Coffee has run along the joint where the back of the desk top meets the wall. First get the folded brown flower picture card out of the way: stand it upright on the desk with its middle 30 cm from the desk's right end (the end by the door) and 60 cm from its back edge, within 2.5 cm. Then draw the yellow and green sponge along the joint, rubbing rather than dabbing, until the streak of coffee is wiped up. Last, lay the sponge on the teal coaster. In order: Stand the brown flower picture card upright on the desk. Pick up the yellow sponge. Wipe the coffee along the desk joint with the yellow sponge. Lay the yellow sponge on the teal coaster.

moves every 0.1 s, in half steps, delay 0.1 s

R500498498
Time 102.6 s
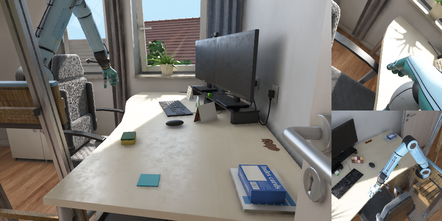C515 R400553624500600500515500599096t515488623i521606624m504606625r487607622l472604602e388432533

R515498494500506500500t500503501i500497501m500496500r500496500l500497501
R542500485502518500500t500507501i500493501m500493500r500493500l500495503
R574502475504530502500t500510501i500490501m500490500r500490500l500493504
R597504468506540501500t500511500i500490500m500489500r500490500l500494503
R615504464506546501500t500511500i500490500m500489500r500489500l501494503
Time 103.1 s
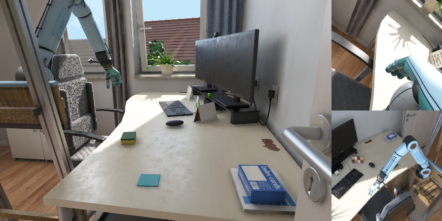C515 R408554622499600501524499597086t515496624i521597626m504598625r488598622l472599605e387431533

R620504461506550501500t500511500i500490500m500489500r500489500l501494503
R624504459506550501500t500511500i500489500m500489500r500489500l500492503
R624506459508552501500t500506500i500490500m500489500r500490500l500491502
R624506459508550501500t500513500i500495500m500497500r500495500l500493500
R622506461506550501500t499500500i500499500m500499500r500499500l500502499
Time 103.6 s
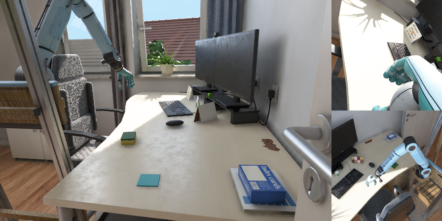C515 R432555614499600506556496583055t515511624i521581626m504581625r488581622l473585610e385432535

R624504461506550501500t500502500i500498500m500498500r500498500l500502499
R622504461506552501500t501507499i500494499m500496499l500498499
R622506459506552501500t502524496i500486498m500492499l500494500
R622504459506552499500t500501500i500499500m500499500l500498500
R624506459506550499500t499493501i500504501l500499500
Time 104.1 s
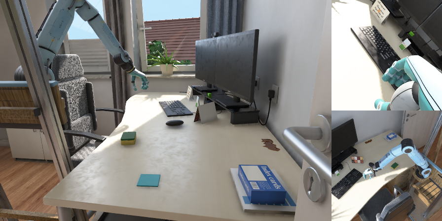C515 R456557606500599511581494558031t516528623i521571624m504576625r488579622l473582609e387435541

R622504461506550501500l500499500
R624506461506550501500
R622504461506552501500i500501500
R622506461506552501500
R622504461506552501500
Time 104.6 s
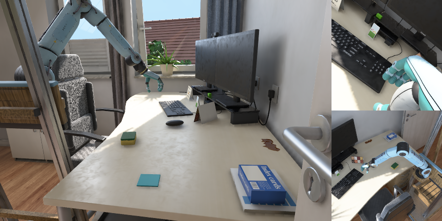C515 R481559598503599514596493526047t515516625i521578626m504578625r488579622l473581609e392442549

R622506461506550501500
R622504461506550499500
R620506461506550499500
R620504461506550499500
R620504461506552501500
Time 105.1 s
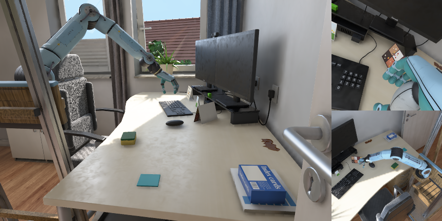C515 R506560590507598517599494491047t515516625i521578626m504578625r488579622l473581609e399454559

R622504461506552501500
R622506461506552501500e566594530
R620506461506550501500e573598521
R620506459506550499500e580602510
R620504461508550499500e589610501
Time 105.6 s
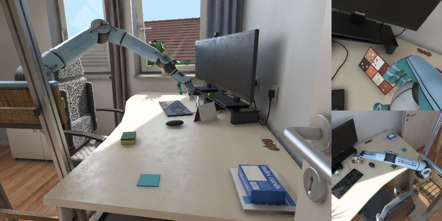C515 R531562582512598517590497457047t515516625i521578626m504578625r488579622l473581609e411471566

R620508463506550501500
R620512463506550501500
R595528468506540501500
R562548478504526500500
R529548488
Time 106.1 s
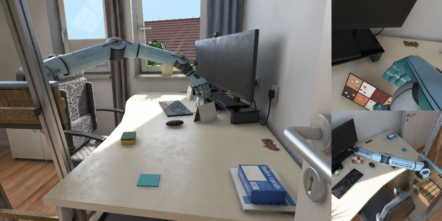C515 R554565575517597517571500430047t515516625i521578626m504578625r488579622l473581609e430495562

R509532495
hold
hold
hold
R498498498500502500500
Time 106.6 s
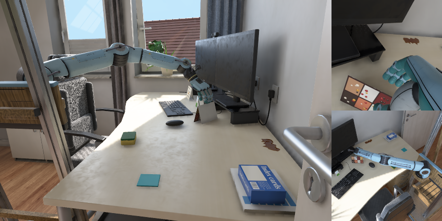C515 R556571574518597517569500428047t515516625i521578626m504578625r488579622l473581609e435503560

hold
hold
hold
R504518498
R507540495
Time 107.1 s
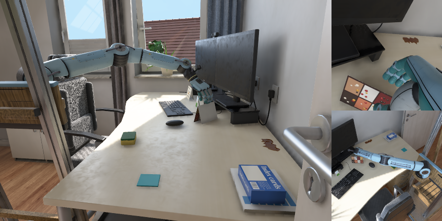C515 R556571574518597516568500427047t515516625i521578626m504578625r488579622l473581609e435503560

R509566493
R507574495
R503572496
R502560498
R500540498
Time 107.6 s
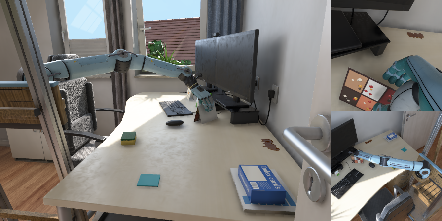C515 R558584573517597516568500427047t515516625i521578626m504578625r488579622l473581609e438511559

hold
hold
hold
hold
hold
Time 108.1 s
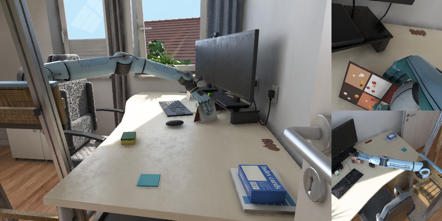C515 R558588573518597516568500427047t515516625i521578626m504578625r488579622l473581609e438515559

hold
R496492497
hold
hold
hold
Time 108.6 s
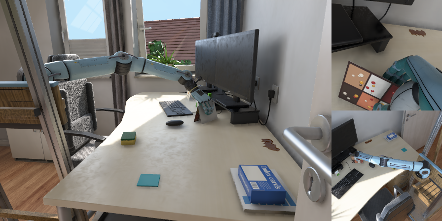C515 R558588573518597516568500427047t515516625i521578626m504578625r488579622l473581609e438514559

hold
Rt500502500i500498500m500499500r500498500
Rt500505500i500495500m500495500r500495500l500496500
Rt500505500i500495500r500495500
Rt500505500i500494500m500495500r500495500l500496500
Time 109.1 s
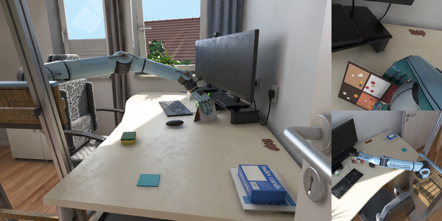C515 R558588573518597516568500427042t515518625i521575626m504575625r488576622l473579609e438514559

Rt500505500i500494500m500495500r500495500l500496500
Rt500505500i500494500m500495500r500495500l500496500
Rt500505500i500494500m500495500r500495500l500496500
Rt500505500i500494500m500495500r500495500l500496500
Rt500505500i500494500m500495500r500495500l500495500
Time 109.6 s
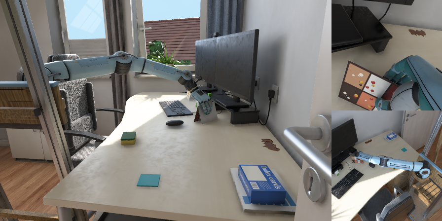C515 R558588573518597516568500427027t515525625i521566626m504568625r488568622l473573609e438514559

Rt500501500i500498500m500499500r500494500l500495500
Rt501507498i500497499r500494500l500493500
Rt501513496i500495498m500499499r500498499l500494500
Rt501518495i500493498m500497499r500497499
Rt500516496i500492498l500498500
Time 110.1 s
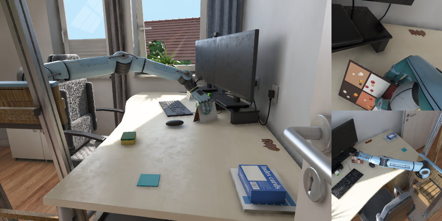C515 R558588573518597516568500427024t516526624i521565626m504566625r487565622l472564609e438514559

R498494498i499491497r500498499l500498500
R498472498m500497499r500497499
R498446498
R498426500r501498499
R498426498
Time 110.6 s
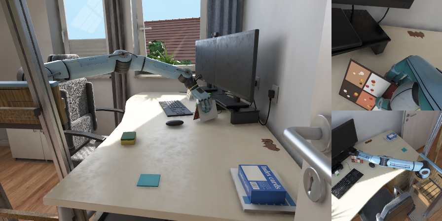C515 R558583573518597516568500427023t516527624i520564625m504566625r487564622l472562609e438512559

R498444498
R498468498
hold
hold
hold
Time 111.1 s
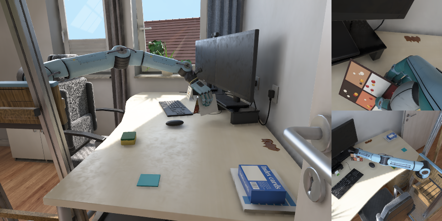C515 R558575573518597516568500427023t516527624i520564625m504566625r488564621l472562609e437506559

R482496472500506500500
R463496446500516500500
R442494416500526500500
R429494398500532500500t499515496r500499500
R422496385500534500500
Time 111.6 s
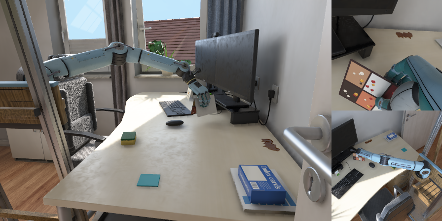C515 R552575565519597515562500421023t516527624i520564625m504566625r488564621l472562609e433501562

R419496379500536500500
R417496379500536500500
R417496379500538500500
R417496379500538500500
R417494379500538500500
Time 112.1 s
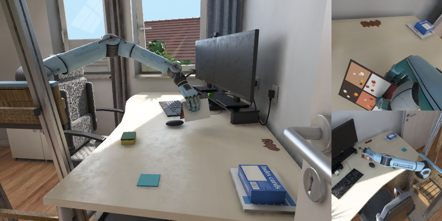C515 R536575541522597510541500409023t515527624i520564625m504566625r488565622l472562609e423490567

R417494379498538500500
R417496379498538502500
R419496381498538502500
R419496381500538502500
R419496381500538500500
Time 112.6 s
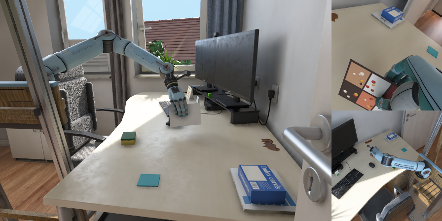C515 R519575518524597504516500401023t515527624i520564625m504566625r488565622l472562609e418484568

R419496381500538500500
R417496379498536500500
R419496379498536500500
R419496379500536500500
R419496379500538500500
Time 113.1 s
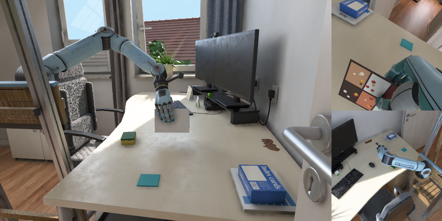C515 R503574494524597498490500400023t515527624i520564625m504566625r488565622l472562609e417481567

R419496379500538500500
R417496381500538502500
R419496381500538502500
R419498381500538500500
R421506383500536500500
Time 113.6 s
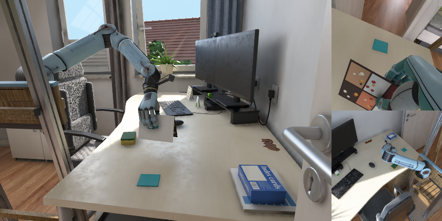C515 R487574471523597492465500406023t515527624i520564625m504566625r488565622l472562609e422478561

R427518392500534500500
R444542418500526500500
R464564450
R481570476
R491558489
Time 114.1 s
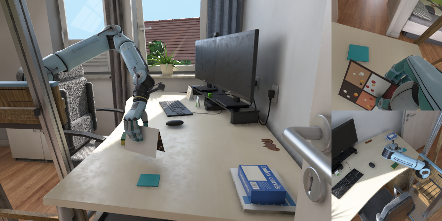C515 R475581454521597488448501414017t515531624i520562625m504565625r488564622l472562609e431480553

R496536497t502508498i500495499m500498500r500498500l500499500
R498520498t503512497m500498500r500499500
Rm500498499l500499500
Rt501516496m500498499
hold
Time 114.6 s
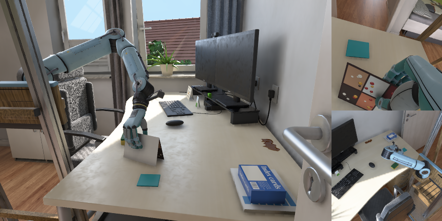C515 R474587453521597488448500415022t516527625i521563625m504565625r488565622l472563610e434484552

hold
Rt500508498i500496499m500499500r500499500l500499500
R498500500t501500500i500499500m500499500r500499500l499500500
R498498500t500499500i500501500m500501500r500501500l500501500
R498492500
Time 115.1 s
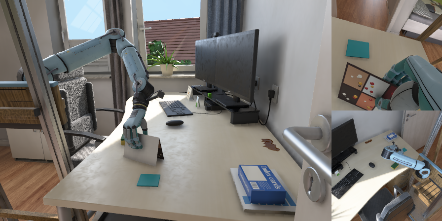C515 R474587453521597488448500415024t516525625i521563625m504565625r488566622l472563610e434484552

R500470500t499500500i500501500m500502500r500502500l500502500
R500440500500502500500t500499500i500501500m500502500r500502500l500502500
R497406504498504500500t500496500i500505500m500505500r500505500l500505500
R492388513496508500500t500493500i500510500m500508500r500508499l501509499
R484402532490518499500t500491500i500512500m500511500r500510499l500512500
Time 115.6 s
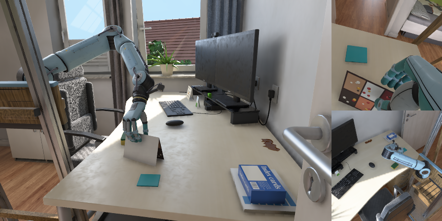C515 R474578453521597487447500415030t516523625i521567625m504570625r488570622l472567610e432481553

R476432551486530498500t499490500i500512500m500512500r500511500l500514499
R470472566481538496500t499490500i500511500m500512500r500511500l500515500
R466500571479542496500t500489500i500511500m500511500r500511500l500513499
R466518573479544496500t500489500i500511500m500511500r500511500l500511498
R466526573479544496500t500490500i500510500m500510500r500510500l500508497
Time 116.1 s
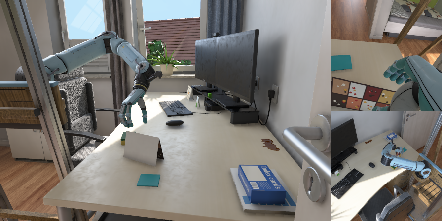C515 R469568463518595473430492429064t515508625i521586626m504587625r488587622l472589609e422486566

R468528572479544496500i500507500m500505500l500505498
R466528573479544496500
R468528572479544496500
R466530573479544496500
R468530570480544498500
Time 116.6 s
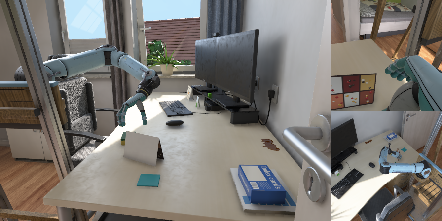C515 R463573478509589455412486455080t515500625i521594626m504594625r488595622l472596607e416503577

R468530570480544498500
R468528570480544498500
R468530570479544496500
R468528568479542496500
R469528564481542496500
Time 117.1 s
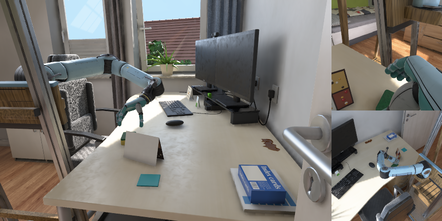C515 R457579492495581441403483485080t515500625i521594626m504594625r488595622l472596607e413516581

R474522555486536498500
R479518543488528499500
R487512528494518499500
hold
hold
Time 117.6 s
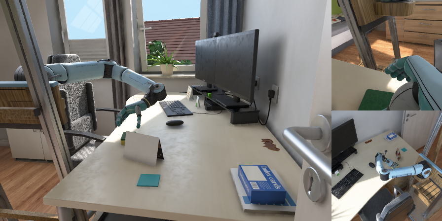C515 R453583501483575436402484507080t515500625i521594626m504594625r488595622l472596607e412523582

hold
hold
hold
hold
hold
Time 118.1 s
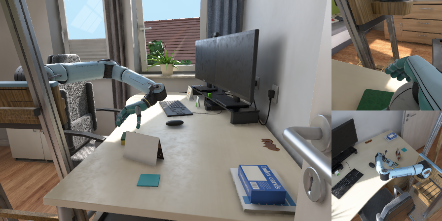C515 R453583502483575436402484508080t515500625i521594626m504594625r488595622l472596607e412523582

hold
hold
R498528498
R498556498
R498576498
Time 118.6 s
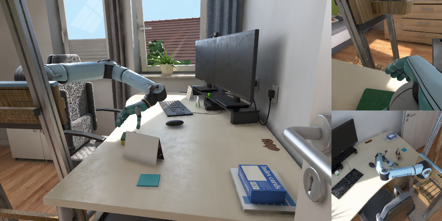C515 R453585502483575436402484508080t515500625i521594626m504594625r488595622l472596607e412523582

R498574498
R496552498
hold
hold
hold
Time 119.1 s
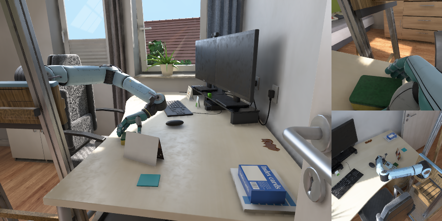C515 R452597501482575436402484508080t515500625i521594626m504594625r488595622l472596607e413531581

hold
Rt500499500i500499500m500498500r500499500l500501500
Rt500503500i500496500m500495500r500495500l500498501
Rt500507500i500492500m500492500r500492500l500495502
Rt500510500i500490500m500490500r500490500l500492503
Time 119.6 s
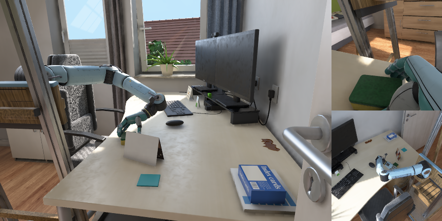C515 R452597501483575436402484508076t515501625i521592626m504591625r488592622l473595607e413531581

Rt500509500i500489500m500489500r500489500l500490502
Rt500509500i500489500m500489500r500489500l500489501
Rt500509500i500496500m500495500r500495500l500490500
Rt500509500i500495500m500495500r500495500l500498499
Rt500500499i500498500m500499500r500495500l500497500
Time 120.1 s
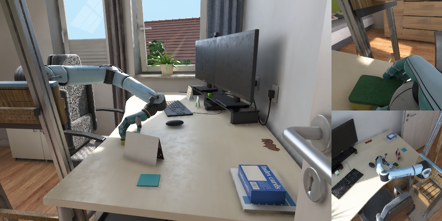C515 R452597501483575436402484508055t515510625i521580626m504579625r488579622l473579610e413531581

Rt500507499i500493499m500496499r500493500l500495500
Rt500515499i500490499m500494499r500494500l500494500
Rt500519498i500489498m500493498r500494499l500495500
R500494500t500518498i500490499m500493499r500494499l500496500
R500472500t500517497i500490498m501492499r500492499l500495500
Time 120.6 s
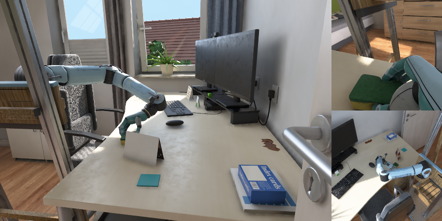C515 R452597501483575436402484508042t516516624i521572625m504575625r487574622l473574609e413531581

R500446500t500514498r500492500l500495500
R498430498t499509499i500494499r500493500l500495500
R498430498t499506499i500496500m500496500r500493500l500496500
R498448498t499504499i500497500l500497500
Rt499504499l500498500
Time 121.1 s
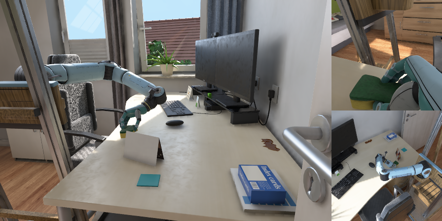C515 R453586502483575436402484508036t517517624i521568625m504569625r487568623l473567609e413525582

Rt498504500i500498500r501495499
Rm500498500
Rt498505500
Ri500498500
R511496495500496500500t499506500
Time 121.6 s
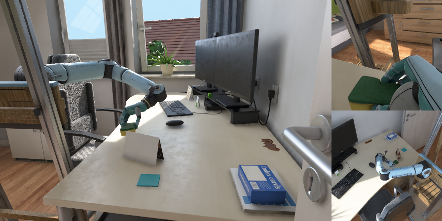C515 R452584502483575436402484508041t516512625i521569625m504569625r487566623l473565609e412523582

R533494486500484500500i500499500m500499500
R560490477500472500500
R583488468500460500500
R598488464500452500500
R604488461500448500500e521516487
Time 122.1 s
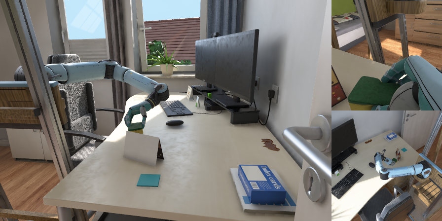C515 R463583498492575434402484493044t516511625i521569626m504569626r487566623l473565609e414523581

R606486459500448500500
R608486459500448500500
R608486459500446500500
R608486459500446500500
R608486457500446500500
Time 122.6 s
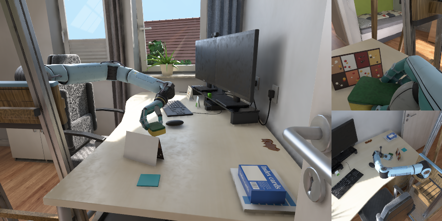C515 R485581489515575436410483459044t516511625i521569626m504569626r487566623l473565609e419525578

R608486457500446498500
R608486457500448498500
R610486457500446498500
R610484457500446500500
R609484455500446500500
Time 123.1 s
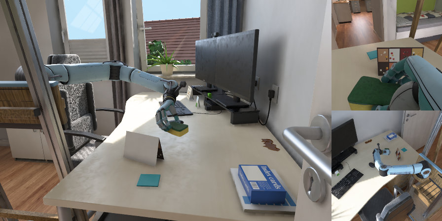C515 R508579481536576446430483430044t516511625i521569626m504569626r487566623l473565609e424525574

R608484457500446498500
R609486455500448498500
R609484455500448498500
R609484455500448498500
R609484455500446498500
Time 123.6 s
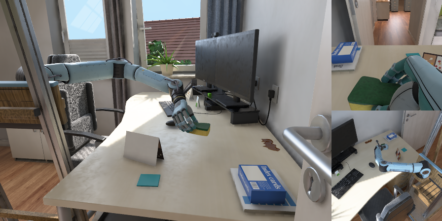C515 R530577472553576462459483410044t516511625i521569626m504569626r487566623l473565609e432521566

R609484455500446498500
R611484454500446500500
R611486452500448500500
R611486452502448500500
R611486452502446498500
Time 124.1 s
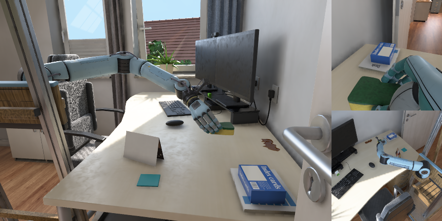C515 R553575464562576483494483402044t516511625i521569626m504569626r487566623l473565609e443513552

R611484452502446498500
R613482454500446498500t499507499
R613482454500446498500
R613482454502448500500
R613480454502448500500
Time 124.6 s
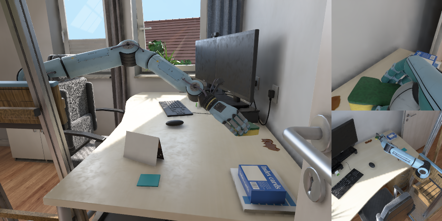C515 R576574456564577506529483406044t516510625i521569626m504569626r487566623l473565609e456501523

R612478456502448498500
R604476457502452498500
R588474461502460496500
R564472462502470496500
R535478470
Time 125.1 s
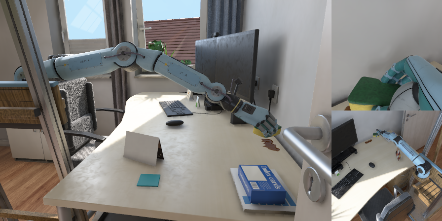C515 R596572450558577527558484420044t516510624i521569626m504569626r487566623l473565609e461504481

hold
hold
hold
R498496500
hold
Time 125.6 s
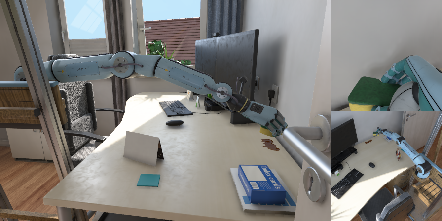C515 R599570446557576530562484423044t516510624i521569626m504569626r487566623l473565609e461511470

R498504500e500512502
R498518500e501526506
R498538502e501546510
R498556502e503562510
R498568502e503572510
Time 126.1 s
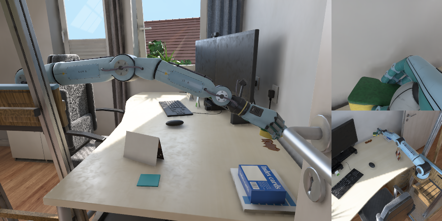C515 R599574446557576530562484423044t516510624i521569626m504569626r487566623l473565609e461514471

R498566500e503570508
R498558498e501564506
R498554498e500562504
R498554498e500562504
R498552498e500560504
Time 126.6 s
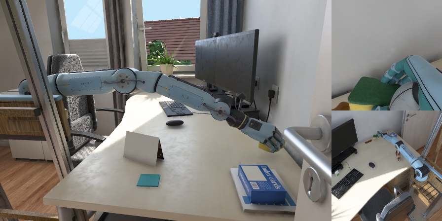C515 R599587447557576530562484423044t516510624i521569626m504569626r487566623l473565609e461527472

R498542498e501552506
Re500536504
hold
hold
hold
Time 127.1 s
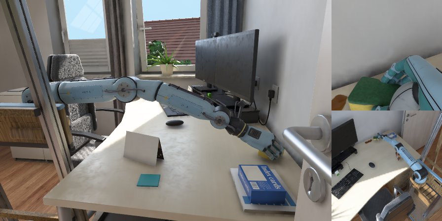C515 R599593446557576530562484423044t516510624i521569626m504569626r487566623l473565609e461536473

hold
R510514517
R522528536
R526528563
R522516580
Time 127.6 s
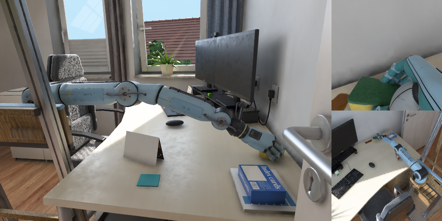C515 R601596449557576530562484423044t516510624i521569626m504569626r487566623l473565609e462541474

R515504591r500497499
R510504596
R508502598r500498499
R506502598
R506502598
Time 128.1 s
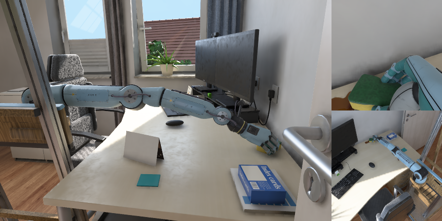C515 R605597466557576530562484423044t516511624i521570626m504569626r487567622l473565609e464547484

R504502596r500498499
R502502597
R499502595r500498499
R497500593r500499500
R496500583
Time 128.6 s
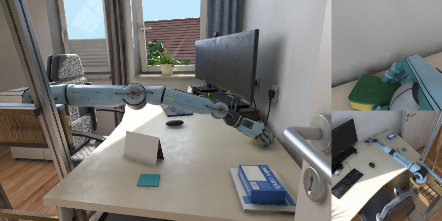C515 R607597485557576530562484423044t516511624i521570626m504569626r487568622l473565609e464548496

R497500539
R496502486
R497502444
R497500424
R496500416
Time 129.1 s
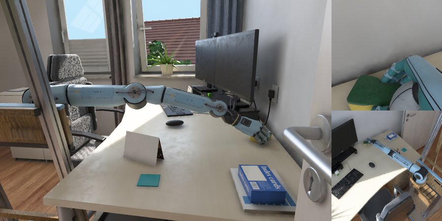C515 R607597488557576530562484423044t517511624i521570626m504569626r487568622l473565609e464548499

R496500414
R494500414
R492500414
R489500413
R490500415
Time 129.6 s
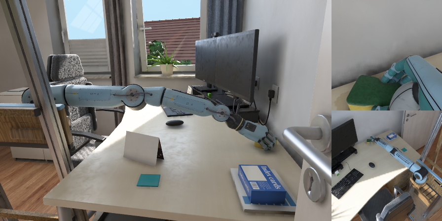C515 R606597473557576530562484423044t517511624i521570626m504569626r487568622l473565609e464548490

R488500415
R489500427
R495500472
R501500522
R504500564
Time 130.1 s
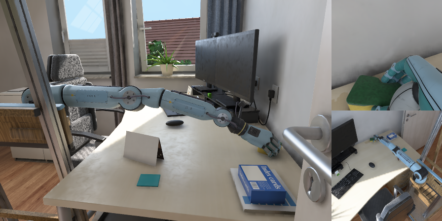C515 R604597461557576530562484423044t517511624i521570626m504570626r487569622l473565609e463548482

R504500584
R503500590
R503500592
R501500595
R499500595
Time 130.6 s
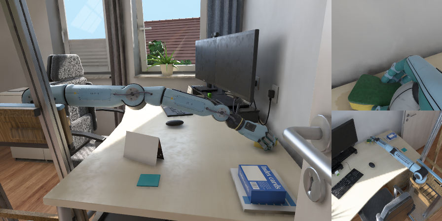C515 R606597476557576530562484423044t517511624i521570626m504570626r487569622l473565609e464548491

R497500595
R494496587
R480480555
R466462516
R449448482
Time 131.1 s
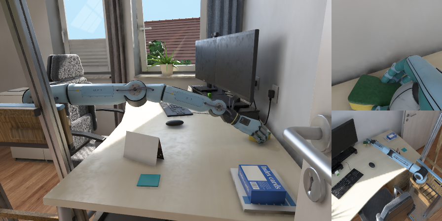C515 R606596493557576530562484423044t517511624i521570626m504570626r487569622l473565609e464546502

R424448455
R402456435
R384460425
R378464420
R376466420
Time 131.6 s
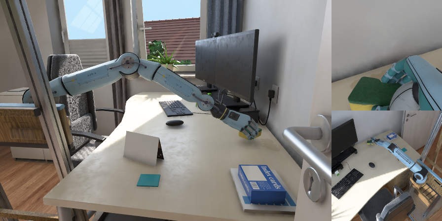C515 R589587482558576530562483423044t517511624i521570626m504570626r487569622l473565609e458515506

R380466420
R390468427
R410474438
R441482459
hold
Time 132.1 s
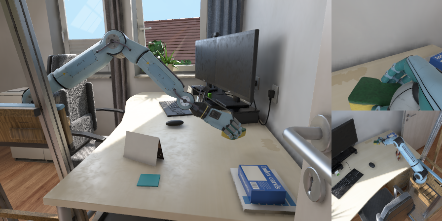C515 R567582469558576530562483423044t517511624i521570626m504570626r487569622l473565609e448491496

hold
hold
hold
R498492498
R496466497
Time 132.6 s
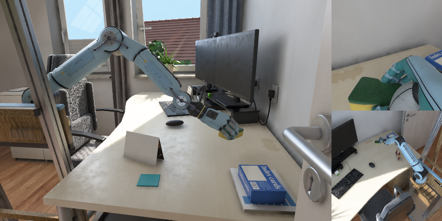C515 R565581467557576530562484423044t517511624i521570626m504570626r487569622l473565609e446488493

R487440492
R456442469
R423464445
R396492424
R383508415
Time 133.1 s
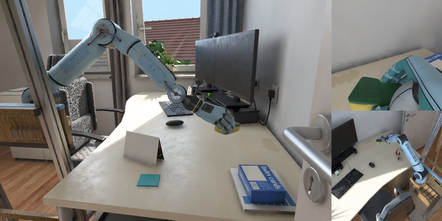C515 R558573462557576530562484423044t517511624i521570626m504570626r487569622l473565609e441481490

R379518414
R377520414
R377522414502500500500
R377522414e459476445
R377522414e470482465
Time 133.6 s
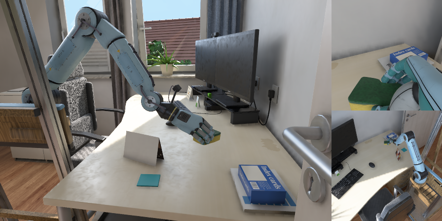C515 R534577446558576530562484423044t517511624i521570626m504570626r487569622l473565609e430472476

R377522414502498500500e484490486
R379522414e496498497
R379522414e501502494
R377522414502500500500e505508489
R377520414e510514483
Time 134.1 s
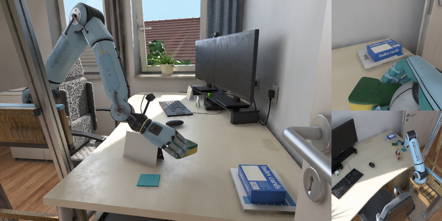C515 R509582429558576531562484423044t517511624i521570626m504570626r487569622l473565609e427470472

R377522412e513520476
R379524416e523532473
R392536424e535546470
R412548438e549560472
R443556461e549564474
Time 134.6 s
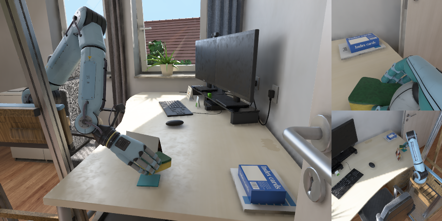C515 R486587413558575531562484423044t517511624i521570626m504570626r487569622l473565609e430474468

R469554480e542558479
R487538492e529540486
R496520497500500498500
hold
hold
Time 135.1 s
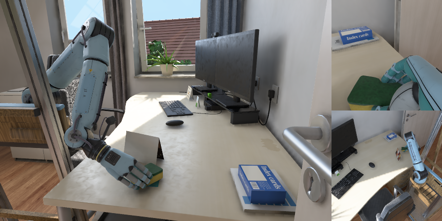C515 R480596409558575531562484423044t517511624i521570626m504570626r487569622l473565609e437484464

hold
hold
Rt498503500i500503500m500504500r501504500l499506501
Rt498497500i500514500m500514500r501513500l499517501
Rt498492500i500520500m500519500r501516500l498525499
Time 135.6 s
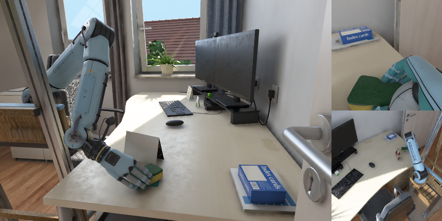C515 R480596409558575531562484423048t516510624i521572626m504572626r487572623l472568610e438485464

Rt499493500i500518499m500518499r500516499l500518498
Rt499494500r500515498l502509498
Rt500498500i500503499m500504499r500508499l501505498
Rr500502500l501503499
R498492500m500499500l500502499
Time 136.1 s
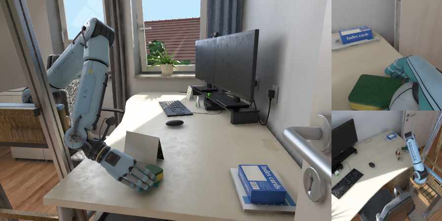C515 R480596409558575531562484423076t515501624i521592625m504592625r488594621l473592608e438485464

R498466500
R498434500
R498400500
R498384498
R498386498
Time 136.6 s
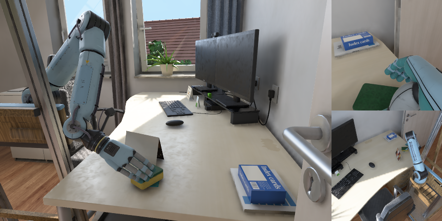C515 R480586409558575531562484423075t515502624i521592625m504591625r488592622l473593608e433478466

R498404500
R498436498
R498466500
hold
hold
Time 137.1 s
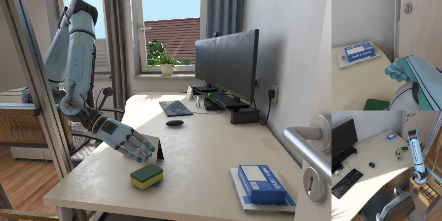C515 R480571409558575531562484423075t515502624i521592625m504591625r488592622l473593608e422466472

hold
hold
hold
hold
hold
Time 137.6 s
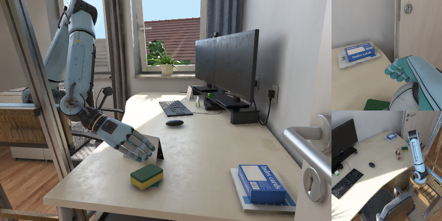C515 R480571409558575531562484423075t515502624i521592625m504591625r488592622l473593608e421466472

hold
hold
hold
hold
hold
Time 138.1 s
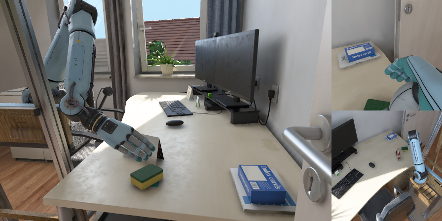C515 R480571409558575531562484423075t515502624i521592625m504591625r488592622l473593608e421466472

hold
hold
hold
hold
hold
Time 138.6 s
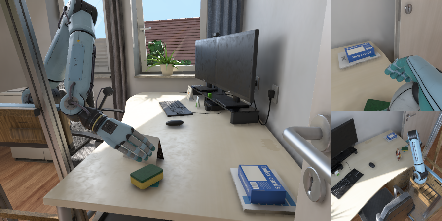C515 R480571409558575531562484423075t515502624i521592625m504591625r488592622l473593608e421466472

done
